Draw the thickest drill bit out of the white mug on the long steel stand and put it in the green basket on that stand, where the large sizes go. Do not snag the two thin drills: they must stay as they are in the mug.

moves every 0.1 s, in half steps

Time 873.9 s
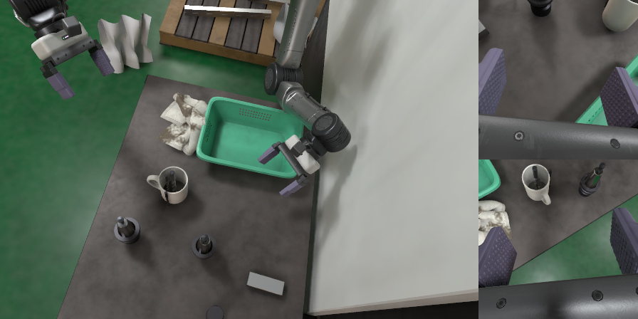C563 R438655368551567446445477419094e386679446 L542700340430555455452510587094e557715430

hold
R500496500 L500496500
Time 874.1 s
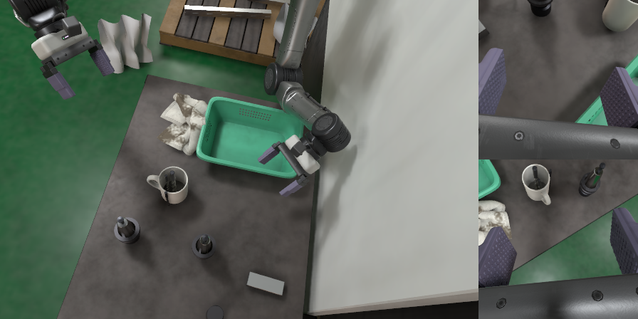C563 R438655368551567446445477419094e386679446 L542700340430555455452510587094e557715430

R500486500e500486500 L500486500e500486500
R500472500e500470500 L500472500e500470502
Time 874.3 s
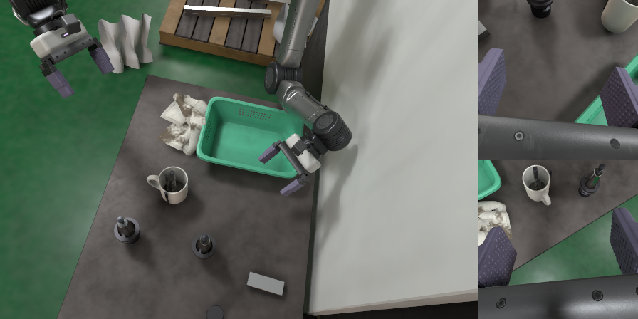C563 R438653368551567446445477419094e386678446 L542698340430555455452510587094e557713430

R500458500e500458500 L500458500e500460500
R500450500e499454496 L500450500e501456496
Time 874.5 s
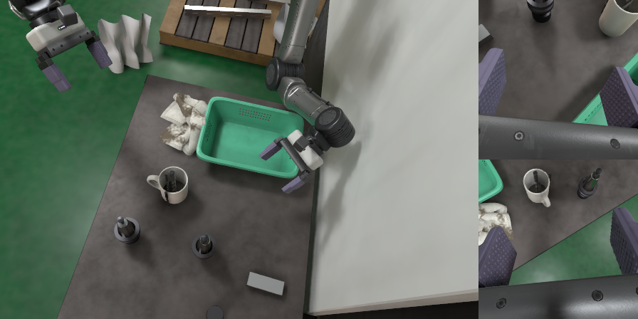C563 R438648368551567446445477419094e386673446 L542692340430555455452510587094e557709430

R500450500e499454496 L500450500e501456496
R500458498e500458498 L500458500e500458500
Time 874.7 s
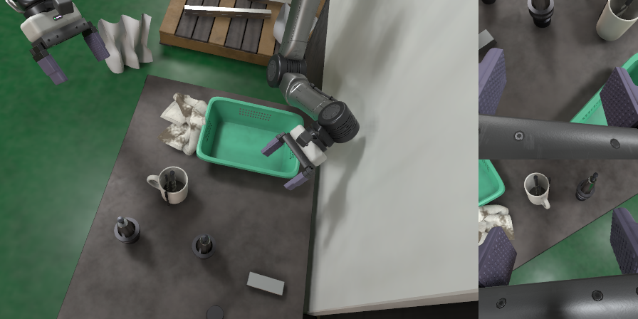C563 R438642368551567446445477419094e386668445 L542687340430555455452510587094e557704429

R500460500e500458500 L500458500e500458500
R500460500e500460500 L500460500e500458500
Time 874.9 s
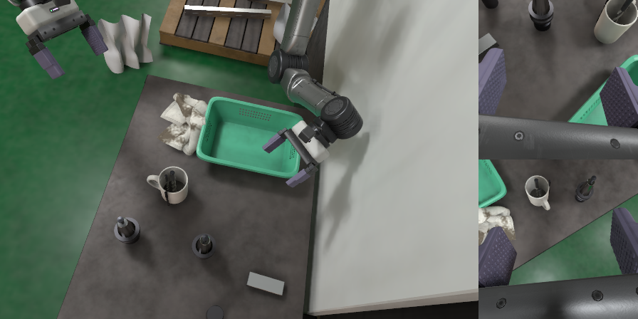C563 R438638368551567446445477419094e386663445 L542682340430555455452510587094e557699429

R500460500e500460500 L500460500e500460500
R500460500e500460500 L500460500e500460500
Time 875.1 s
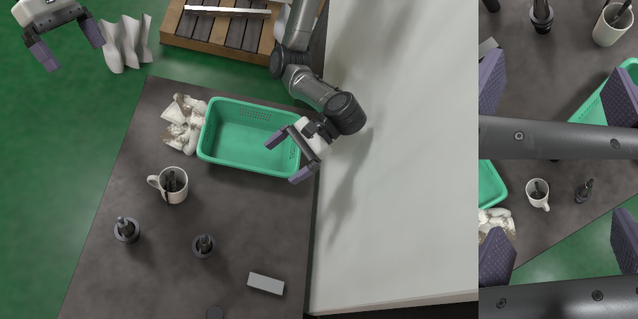C563 R438633368551567446445477419094e386659445 L542678340430555455452510587094e557695429

R500460500e500460500 L500460500e500460500
R500460500e500460500 L500460500e500460500
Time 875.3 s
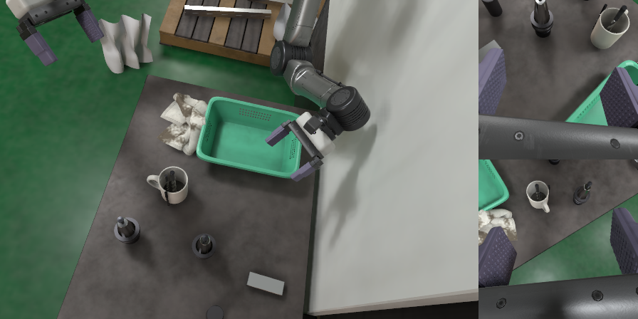C563 R438628368551567446445477419094e386654445 L542673340430555455452510587094e557690429

R500462500e500462500 L500462500e500460500
R500466500e501464504 L500468500e500462502
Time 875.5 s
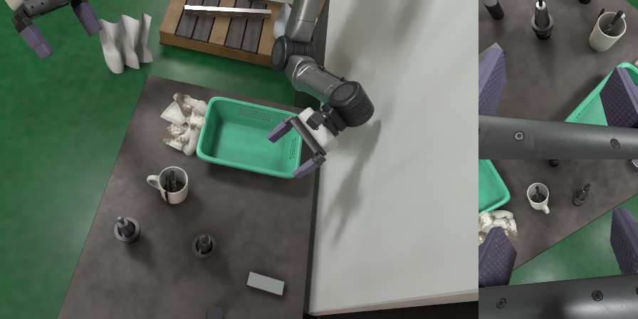C563 R438624368551567446445477419094e386650445 L542669340430555455452510587094e557686429

R500478500e500474506 L500480500e500468506
hold
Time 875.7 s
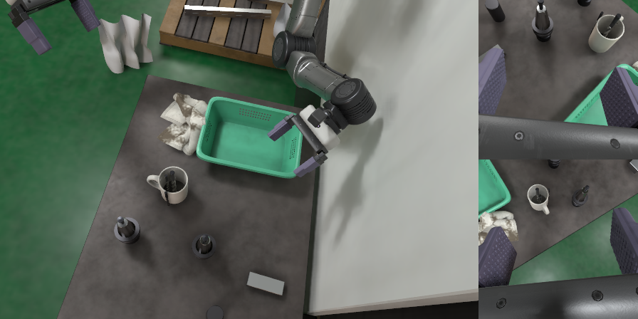C563 R438622368551567446445477419094e387647446 L542667340430555455452510587094e557682430

L500500500
hold
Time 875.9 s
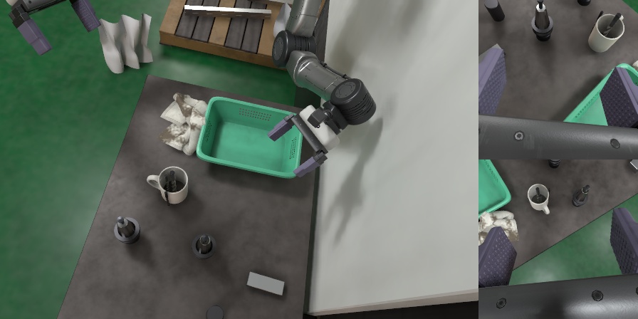C563 R438623368551567446445477419094e387647446 L542668340430555455452510587094e557682430

hold
hold
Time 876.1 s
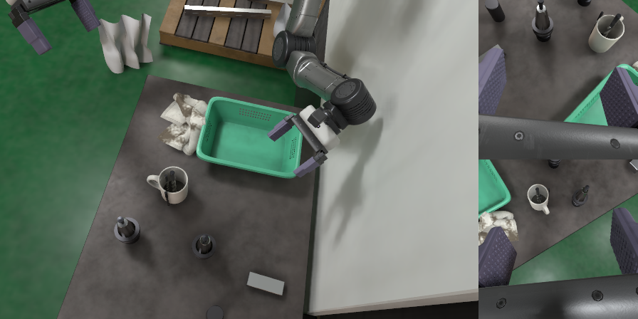C563 R438623368551567446445477419094e387647446 L542668340430555455452510587094e557682430

R510518494502504500496
R522540487506510500490
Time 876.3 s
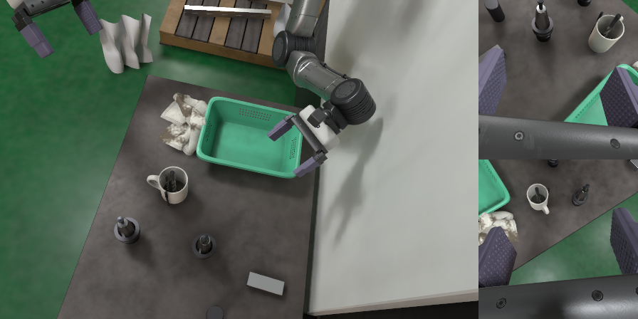C563 R439625367550568446443478420094e387647446 L542668340430555455452510587094e557682430

R533560482509514498500
R539572477509518498483
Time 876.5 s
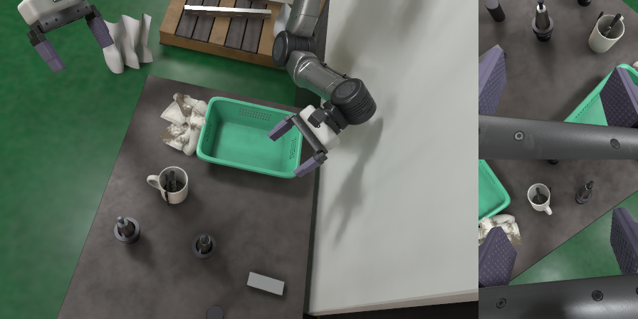C563 R443633365547570446439481423091e390650446 L542668340430555455452510587094e557682430

R543578476511520499500
R546580474511520499483
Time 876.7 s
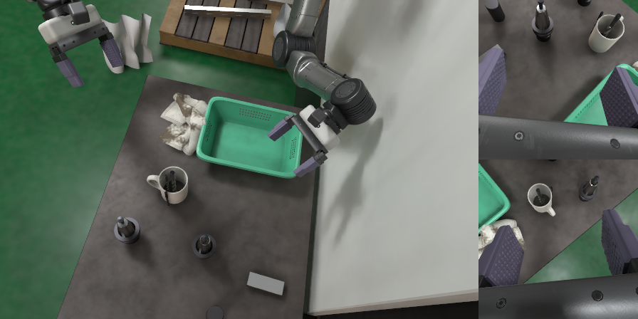C563 R448641362543572445433485428073e393654445 L542668340430555455452510587094e557682430

R546580474510520500500e548538491
R546582474510520500493
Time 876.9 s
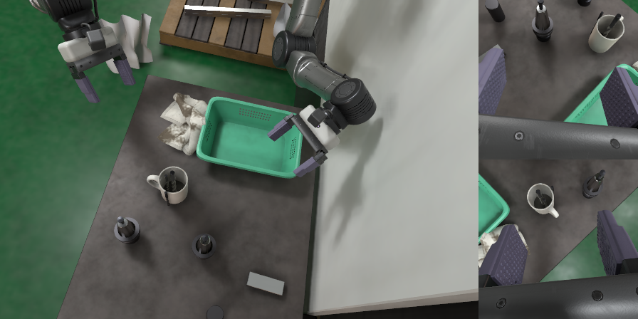C563 R453651359539574445427488432066e398658444 L542668340430555455452510587094e557682430

R546582474511520499500
R543582476511522499493
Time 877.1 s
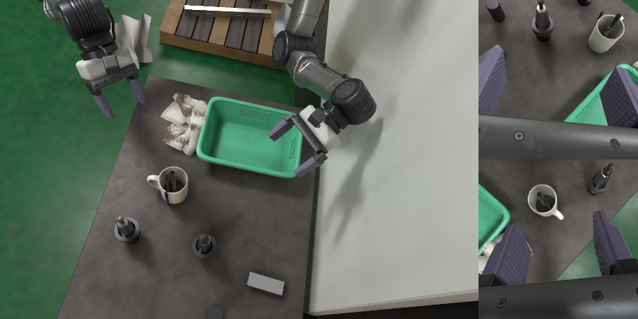C563 R458660356535576445422491438059e404662444 L542668340430555455452510587094e557682430

R543582476511522499500
R546582474511520499495
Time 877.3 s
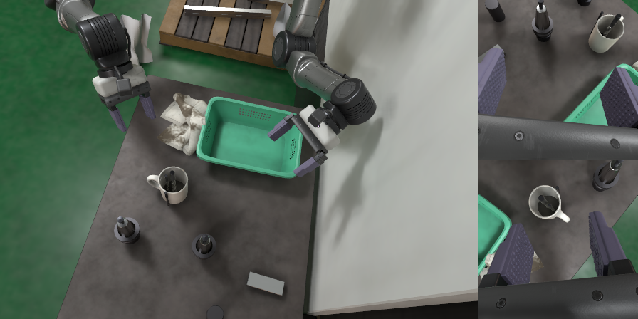C563 R463669353531578446417494444052e409666443 L542668340430555455452510587094e557682430

R543576476510518500500
R543574478510516500497
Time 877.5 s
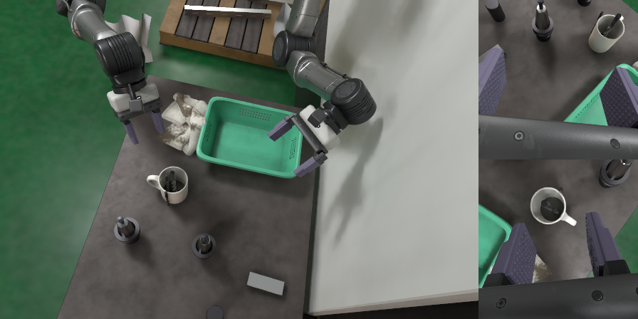C563 R468678350527580447414496450048e415668442 L542668340430555455452510587094e557682430

R541574477508516500500e557522494
R539570477506516500500
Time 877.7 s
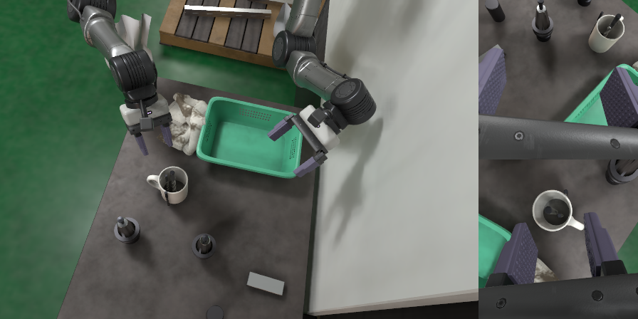C563 R472686348524582448411498455048e421670441 L542668340430555455452510587094e557682430

R538564481506512500500
R533556482506510500500
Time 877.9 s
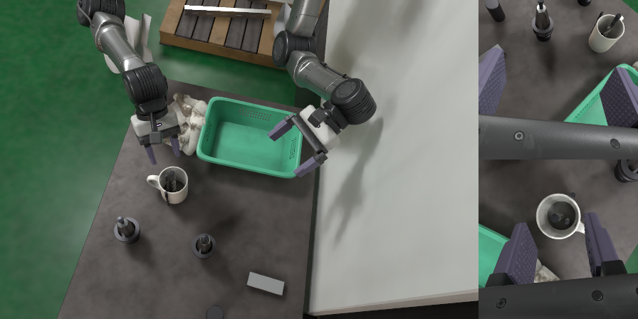C563 R476693346522583449409499459048e427672440 L542668340430555455452510587094e557682430

R526542486504508499500
R519528490502504499497e514498493
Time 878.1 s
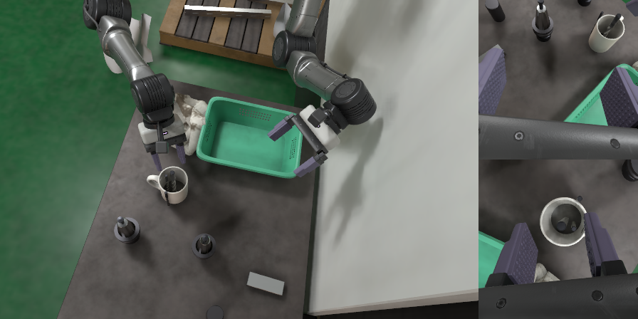C563 R479697344521584450408500461048e431672439 L542668340430555455452510587094e557682430

R507516496500502500497e501496494
R500504498500502500497
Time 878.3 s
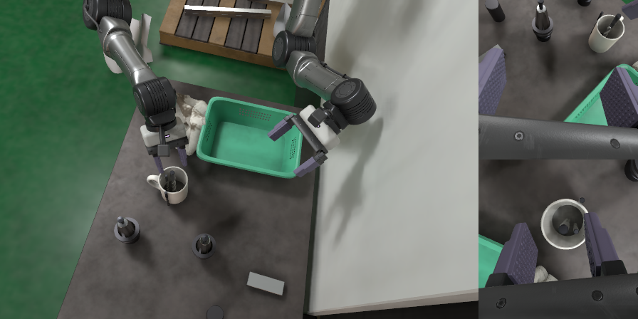C563 R480699344521584450408500462048e431671438 L542667340430555455452510587094e557682430

R500500500500500500500
hold
hold
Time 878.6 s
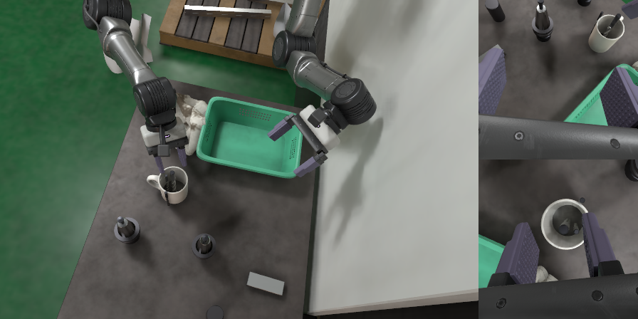C563 R480699344521584450408500462045e431671438 L542668340430555455452510587094e557682430

hold
R501516496500500500497
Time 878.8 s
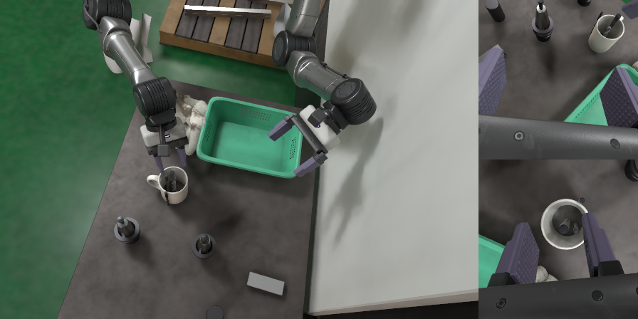C563 R480699344521584450408500462042e431671438 L542668340430555455452510587094e557682430

R502532492
R504540491500500500497
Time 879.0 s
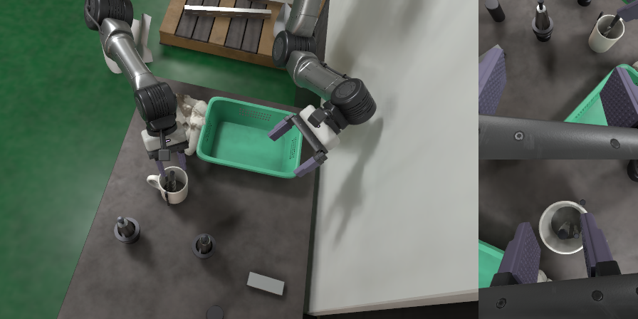C563 R480703343521584450408500462039e432672438 L542668340430555455452510587094e557682430

R504538491
R501534494500500500497
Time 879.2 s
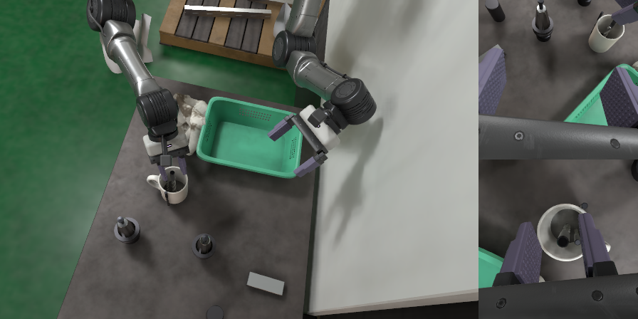C563 R480707342521584450408500462036e434672438 L542668340430555455452510587094e557682430

R500530498
R500526500500500500497
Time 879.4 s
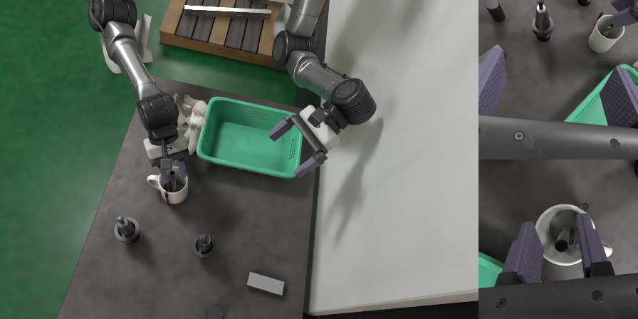C563 R480711342521584450408500462033e435672438 L542668340430555455452510587094e557682430

R500520500
R500512500500500500497
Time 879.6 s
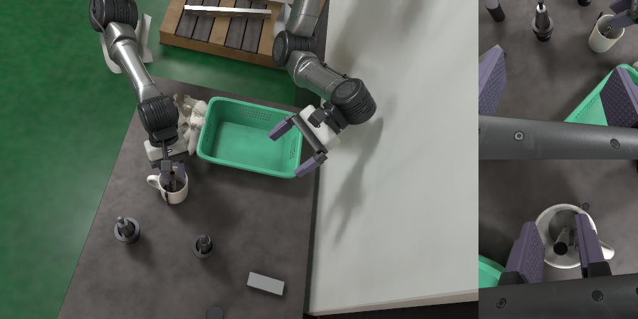C563 R480713342521584450408500462030e435672438 L542668340430555455452510587094e557682430

hold
hold
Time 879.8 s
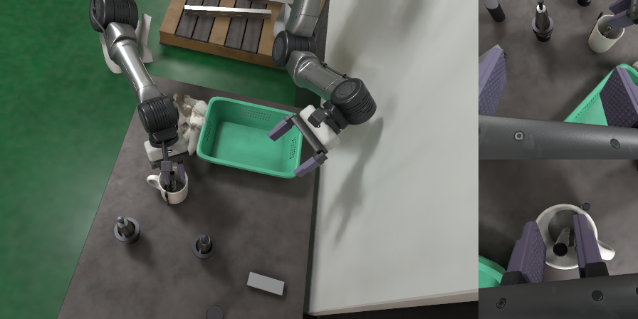C563 R480713342521584450408500462030e435673438 L542668340430555455452510587094e557682430

R500498500500500500497
hold
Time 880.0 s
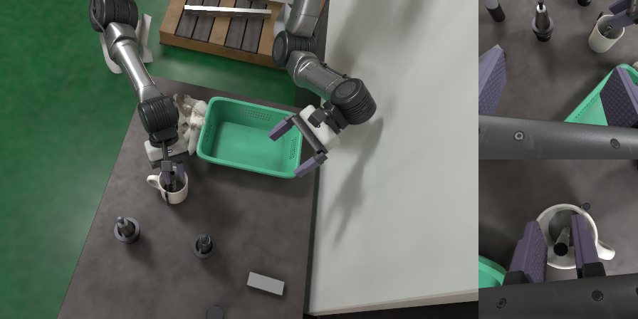C563 R480713342521584450408500462027e435673438 L542668340430555455452510587094e557682430

R500500500500500500497
hold
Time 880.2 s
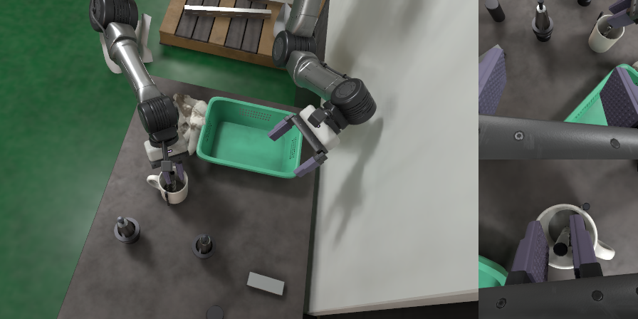C563 R480713342521584450408500462024e435673438 L542668340430555455452510587094e557682430

R500500500500500500497
hold
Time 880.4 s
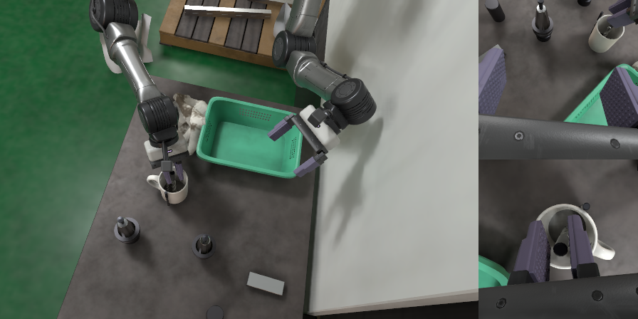C563 R480713342521584450408500462021e435673438 L542668340430555455452510587094e557682430

R500500500500500500497
hold
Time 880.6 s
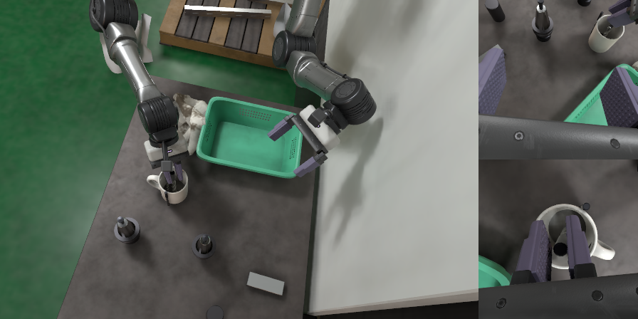C563 R480713342521584450408500462018e435673438 L542668340430555455452510587094e557682430

R500500500500500500497
hold
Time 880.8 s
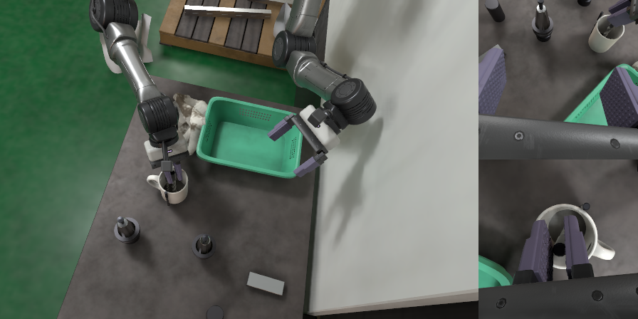C563 R480713342521584450408500462015e435673438 L542668340430555455452510587094e557682430

R500500500500500500497
hold
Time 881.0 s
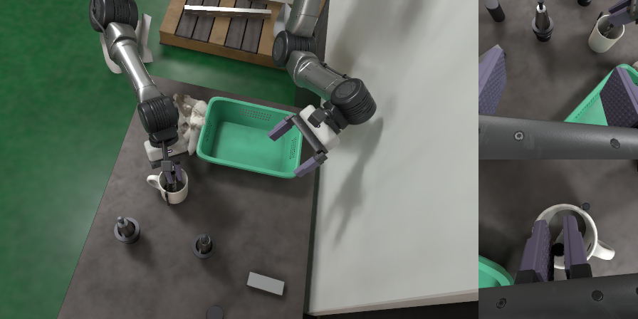C563 R480713342521584450408500462013e435673438 L542668340430555455452510587094e557682430

R500500500500500500497
hold
R500500500500500500497
hold
R500500500500500500497
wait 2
R500476500
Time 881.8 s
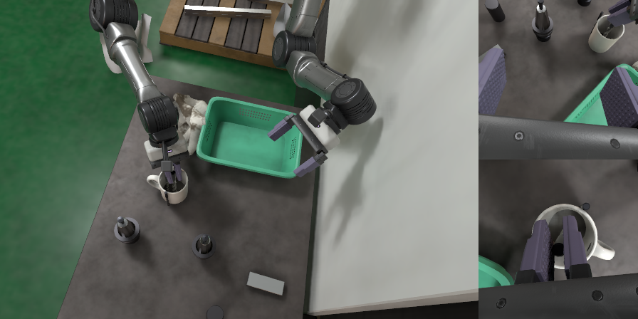C563 R480712342521584450408500462013e435673438 L542668340430555455452510587094e557682430

R500450500
R499430498
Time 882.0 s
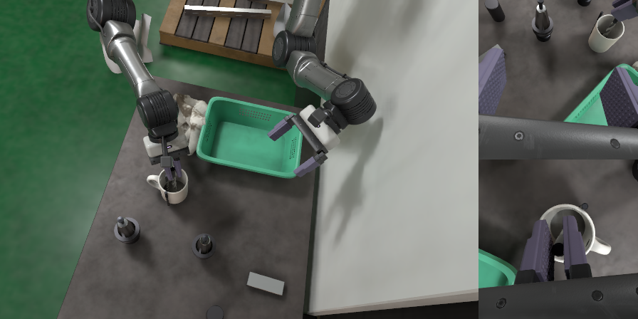C563 R480706342521584450408500462013e434672438 L542668340430555455452510587094e557682430

R500424500
R500420500
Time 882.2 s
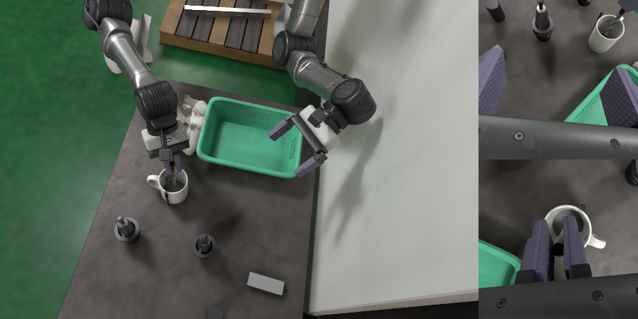C563 R481697342521584450408500462013e432670436 L542667340430555455452510587094e557682430

R500420500e494484484
R500418500e496482483
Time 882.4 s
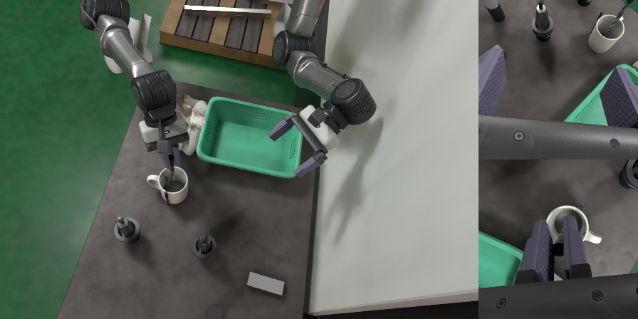C563 R480688342521584450408500462013e431668434 L542668340430555455452510587094e557682430

R507422506500498500500e497482481
R524440529501488502500
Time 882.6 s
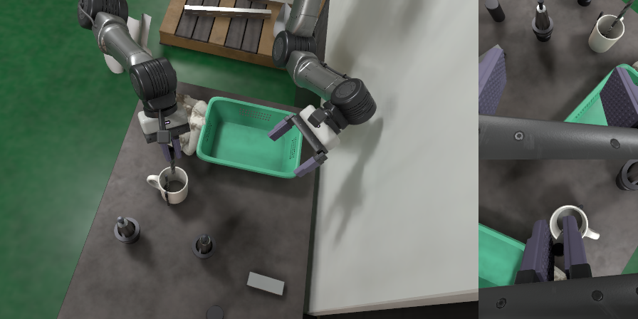C563 R481679343521584450408500460013e431666432 L542668340430555455452510587094e557682430

R546464555505478505500
R558488572507474506500
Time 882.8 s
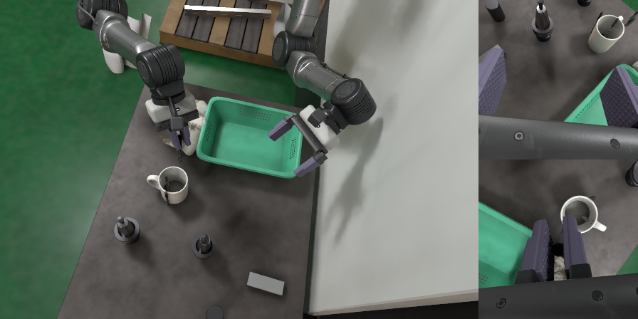C563 R487676350524586454412498452013e430666432 L542667340430555455452510587094e557682430

R565506578507472506500
R567514580507470506500
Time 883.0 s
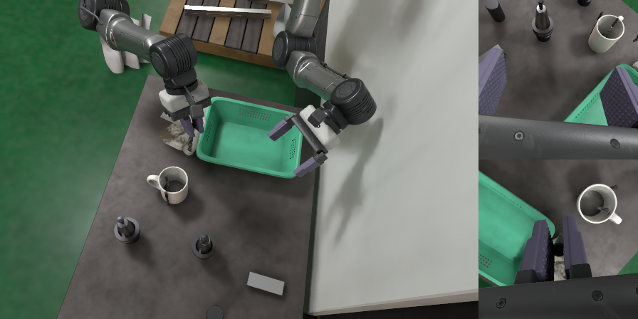C563 R494677359526587459418498443013e431668434 L542667340430555455452510587094e557682430

R566514582509468506500e518518517
R564516582509468506500
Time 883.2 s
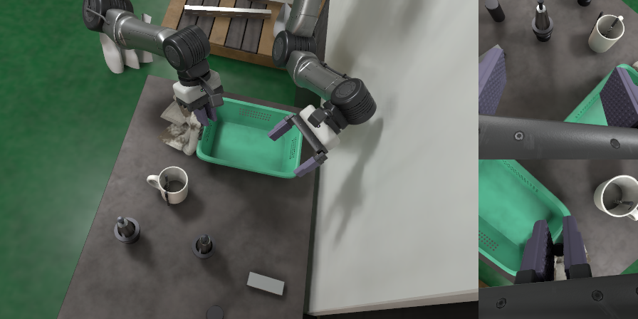C563 R501679368529589465426498433013e433669435 L542667340430555455452510587094e557682430

R566520582507470506500
R565524580507470506500
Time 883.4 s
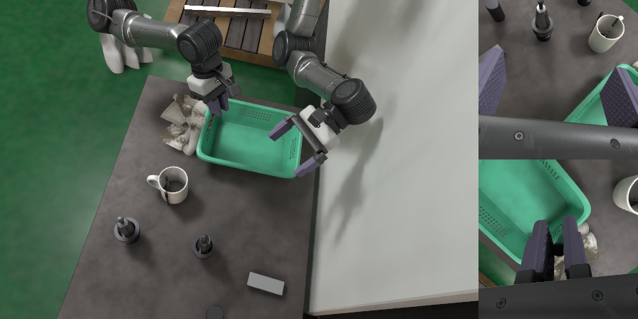C563 R508681377530591471434498425013e435671437 L542668340430555455452510587094e557682430

R561528577507470504500
R555530569507474504500
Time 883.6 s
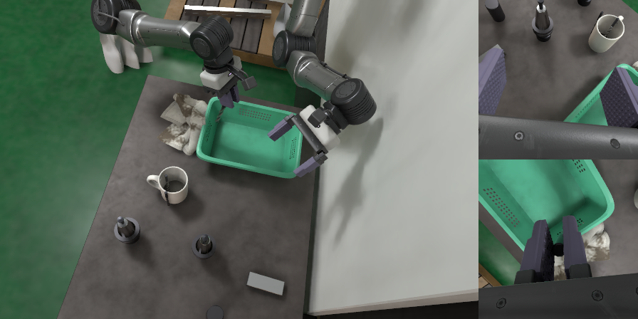C563 R515685386532592476443499418013e437673438 L542668340430555455452510587094e557682430

R547528561507478506500e526516513
R534520546505484503500
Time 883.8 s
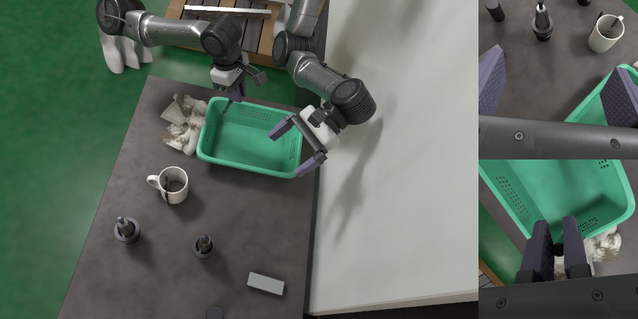C563 R520688392531593481449499414013e440674440 L542668340430555455452510587094e557682430

R523514531504490501500
R509508513502494500500
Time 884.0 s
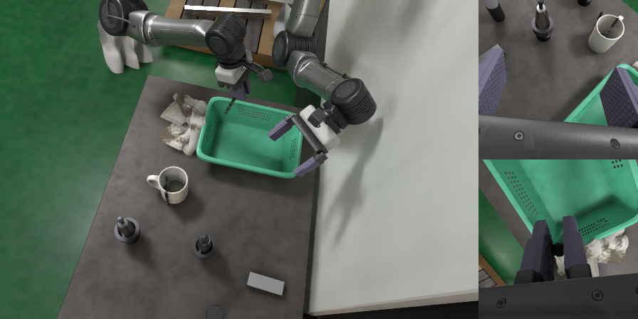C563 R522689394532593483452500412013e441675440 L542668340430555455452510587094e557682430

R503502503
hold
hold
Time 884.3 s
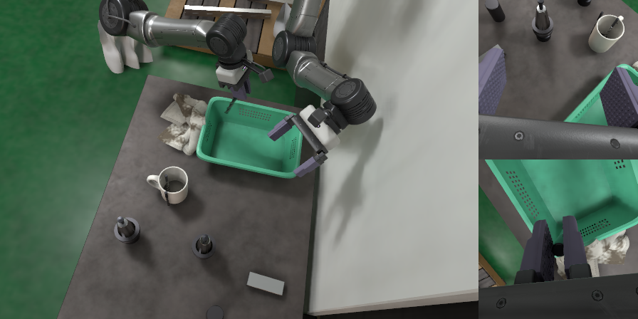C563 R522689395532593483452500412013e441676441 L542667340430555455452510587094e557682430

R502524499501500504500
R505552497504500509500
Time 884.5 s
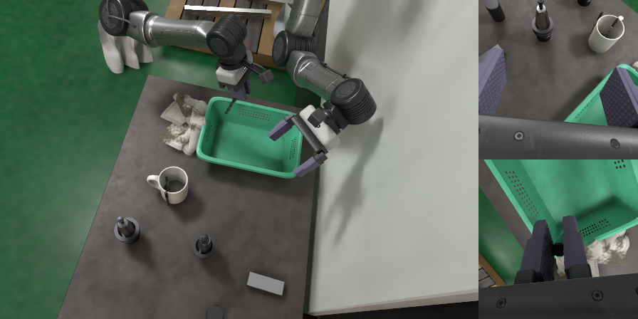C563 R522691394530594484452500412013e442676441 L542667340430555455452510587094e557682430

R507572498505500512500
R507580496507500512500
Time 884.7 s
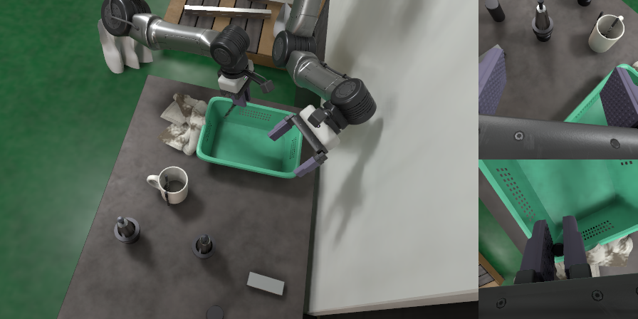C563 R523699394526595486452500412013e443676441 L542668340430555455452510587094e557682430

R515580491508500510500e532508506
R526572486504500509500
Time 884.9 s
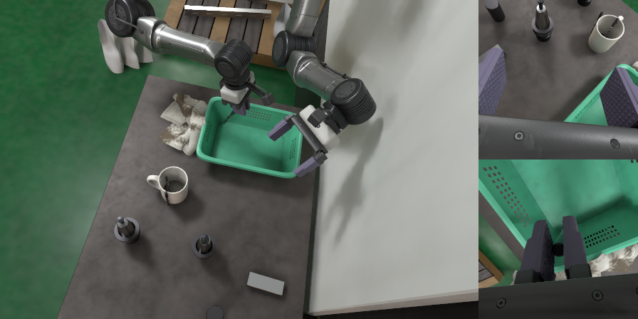C563 R524708393522597489453501412013e446677442 L542668340430555455452510587094e557682430

R543554478
R555536470500500500500e547476468
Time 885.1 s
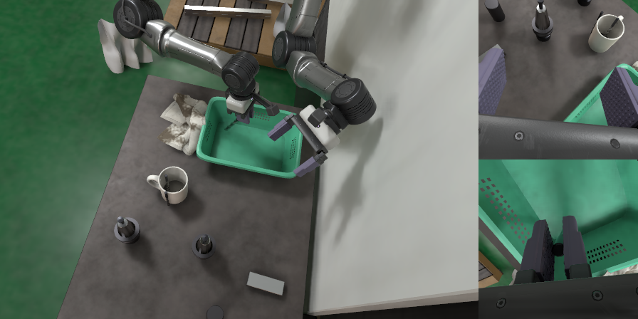C563 R529715391520597489453500412013e452677441 L542668340430555455452510587094e557682430

R558532467498500493500e547474470
R558536467495500488500e542480482
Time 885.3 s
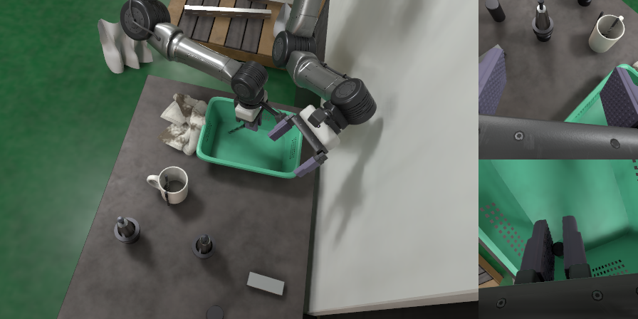C563 R535718387522597489453500412012e457673437 L542667340430555455452510587094e557682430

R554544472490500483497e534486488
R548550473488502481500
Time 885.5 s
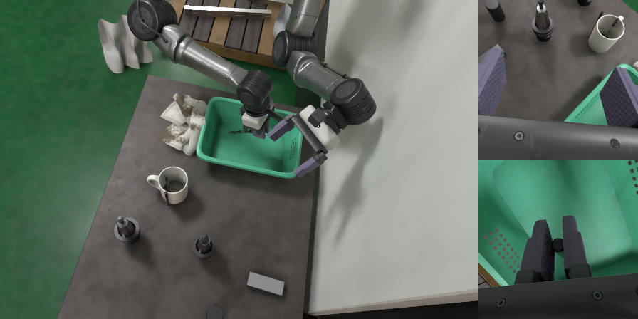C563 R542723384527595486453500412012e461672436 L542668340430555455452510587094e557682430

R539554477488502481500
R533556483490500481500
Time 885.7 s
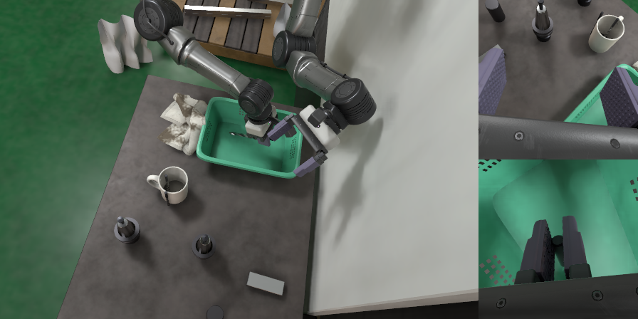C563 R546729381534592482452500412012e466672437 L542667340430555455452510587094e557682430

R523552489493500486500
R514544493494500490500
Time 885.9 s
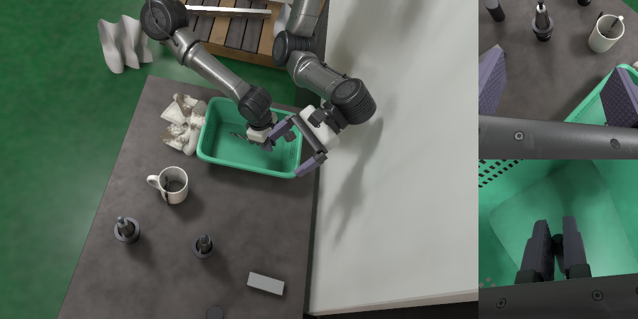C563 R549735380538590479452500412012e469672438 L542668340430555455452510587094e557682430

R509538496
R505532497499500496500
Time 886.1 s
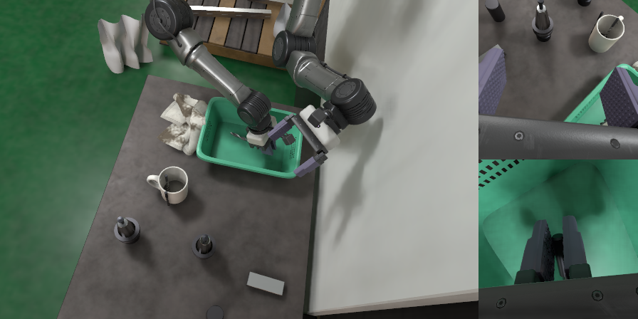C563 R550739379540589478452500412012e472672439 L542668340430555455452510587094e557682430

R504518499499500498500
hold
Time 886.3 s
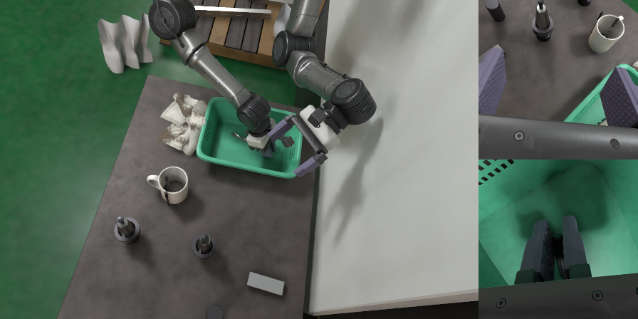C563 R550742379541589478453500412012e474672439 L542668340430555455452510587094e557682430

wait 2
R498500500500500500520
hold
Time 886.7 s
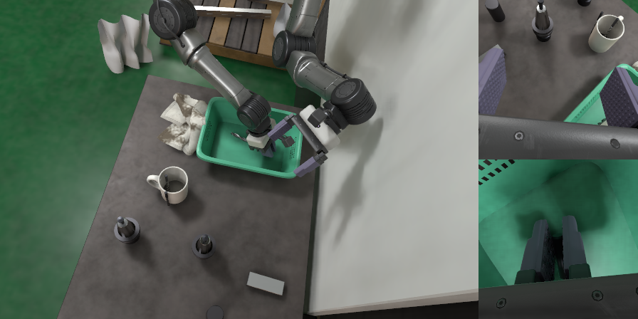C563 R550742379541589478453500412012e474672439 L542668340430555455452510587094e557682430

hold
hold
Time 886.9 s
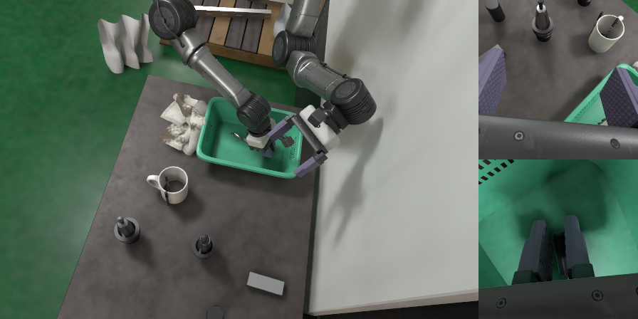C563 R550742379541589478453500412020e474672439 L542667340430555455452510587094e557682430

hold
hold
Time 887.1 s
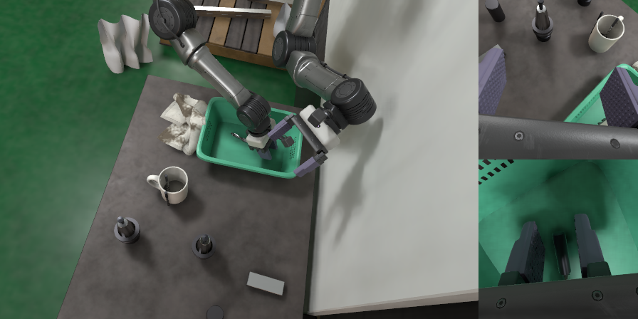C563 R550742379541589478453500412032e473672439 L542667340430555455452510587094e557682430

hold
hold
R498488500
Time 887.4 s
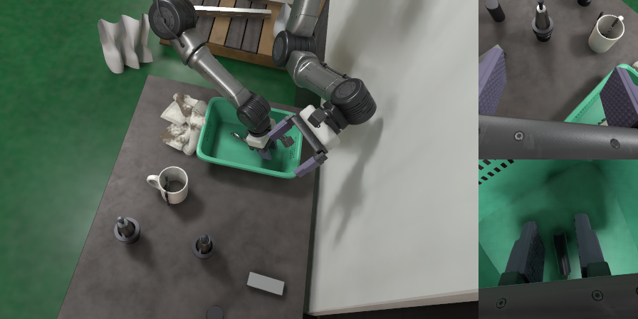C563 R550742379541589478453500412032e473672439 L542668340430555455452510587094e557682430

R493466502e464500487
R488442505500500500507e445498480
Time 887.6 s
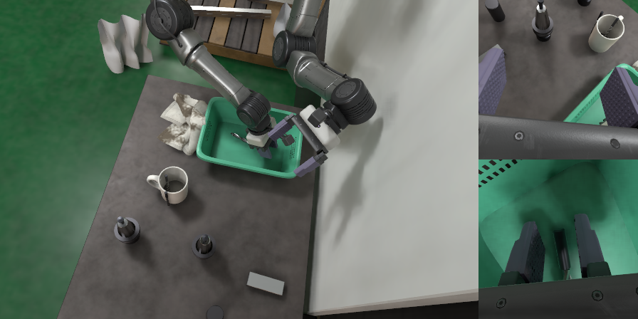C563 R550738379541588478453500412032e470672438 L542668340430555455452510587094e557682430

R485426509e442498484
R483418510500500498519
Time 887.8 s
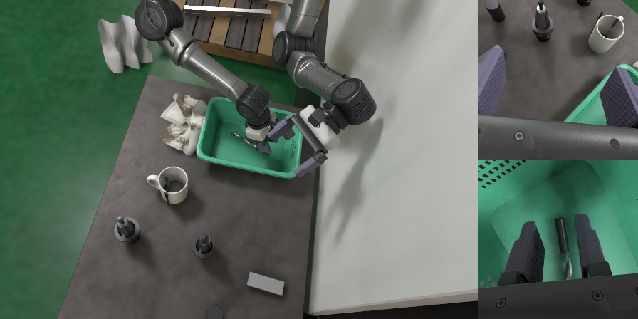C563 R548730380541589478453500412037e463672436 L542667340430555455452510587094e557682430

R476416513
R467416517499500498524
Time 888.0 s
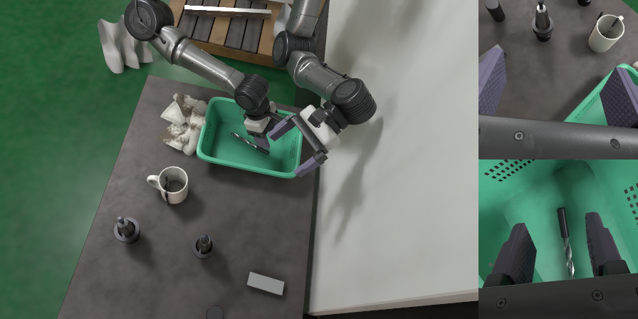C563 R545721382541588478452500412051e457671435 L542667340430555455452510587094e557682430

R460414521497500495500
R457418524499500496527
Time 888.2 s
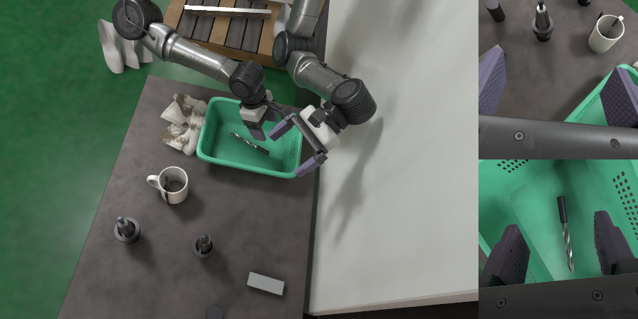C563 R541711384543587476452500412069e450671434 L542667340430555455452510587094e557682430

R460426521499500496500
R469440517499500496516
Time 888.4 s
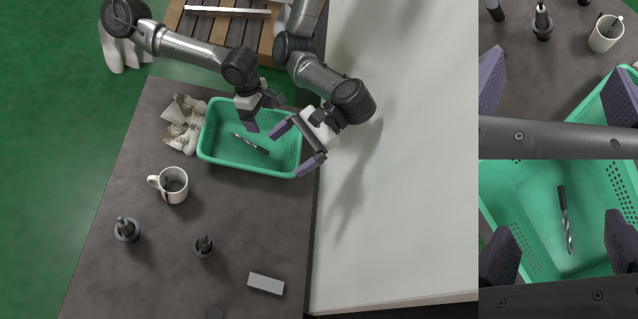C563 R536703387544586476452500412087e443671434 L542667340430555455452510587094e557682430

R478458513
R488476507
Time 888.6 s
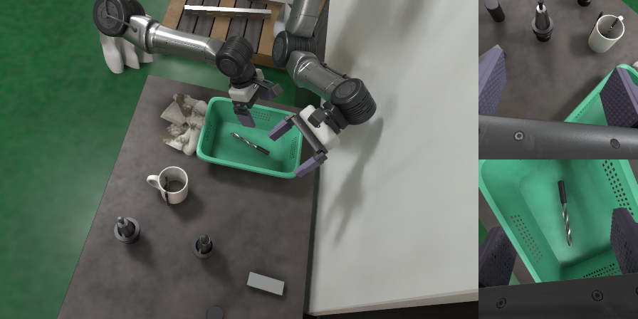C563 R534698388545586476452500412094e440670434 L542668340430555455452510587094e557682430

R496490501
R500498500
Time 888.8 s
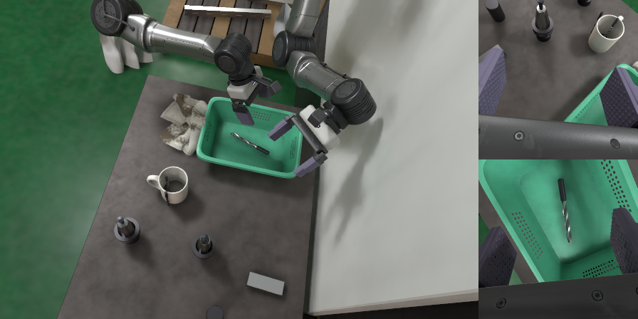C563 R533697388545586476452500412094e439670434 L542667340430555455452510587094e557682430

hold
hold
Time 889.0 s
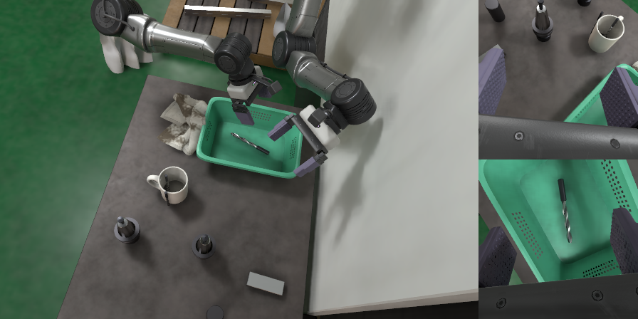C563 R533697388545586476452500412094e439670434 L542668340430555455452510587094e557682430

R500500500
hold
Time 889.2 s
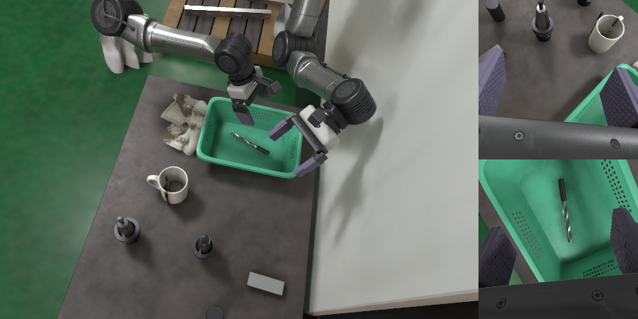C563 R533697388545586476452500412094e439670434 L542668340430555455452510587094e557682430

hold
hold
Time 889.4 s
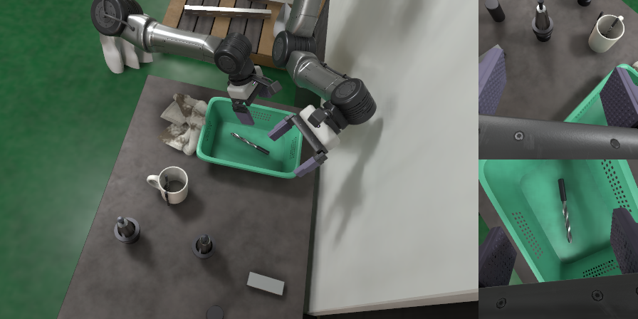C563 R533697388545586476452500412094e439670434 L542668340430555455452510587094e557682430

hold
hold
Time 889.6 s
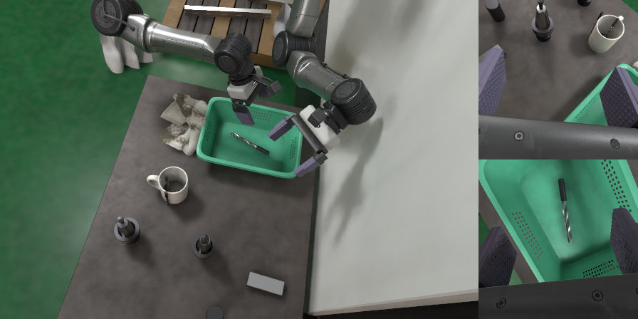C563 R533697388545586476452500412094e439670434 L542668340430555455452510587094e557682430

done
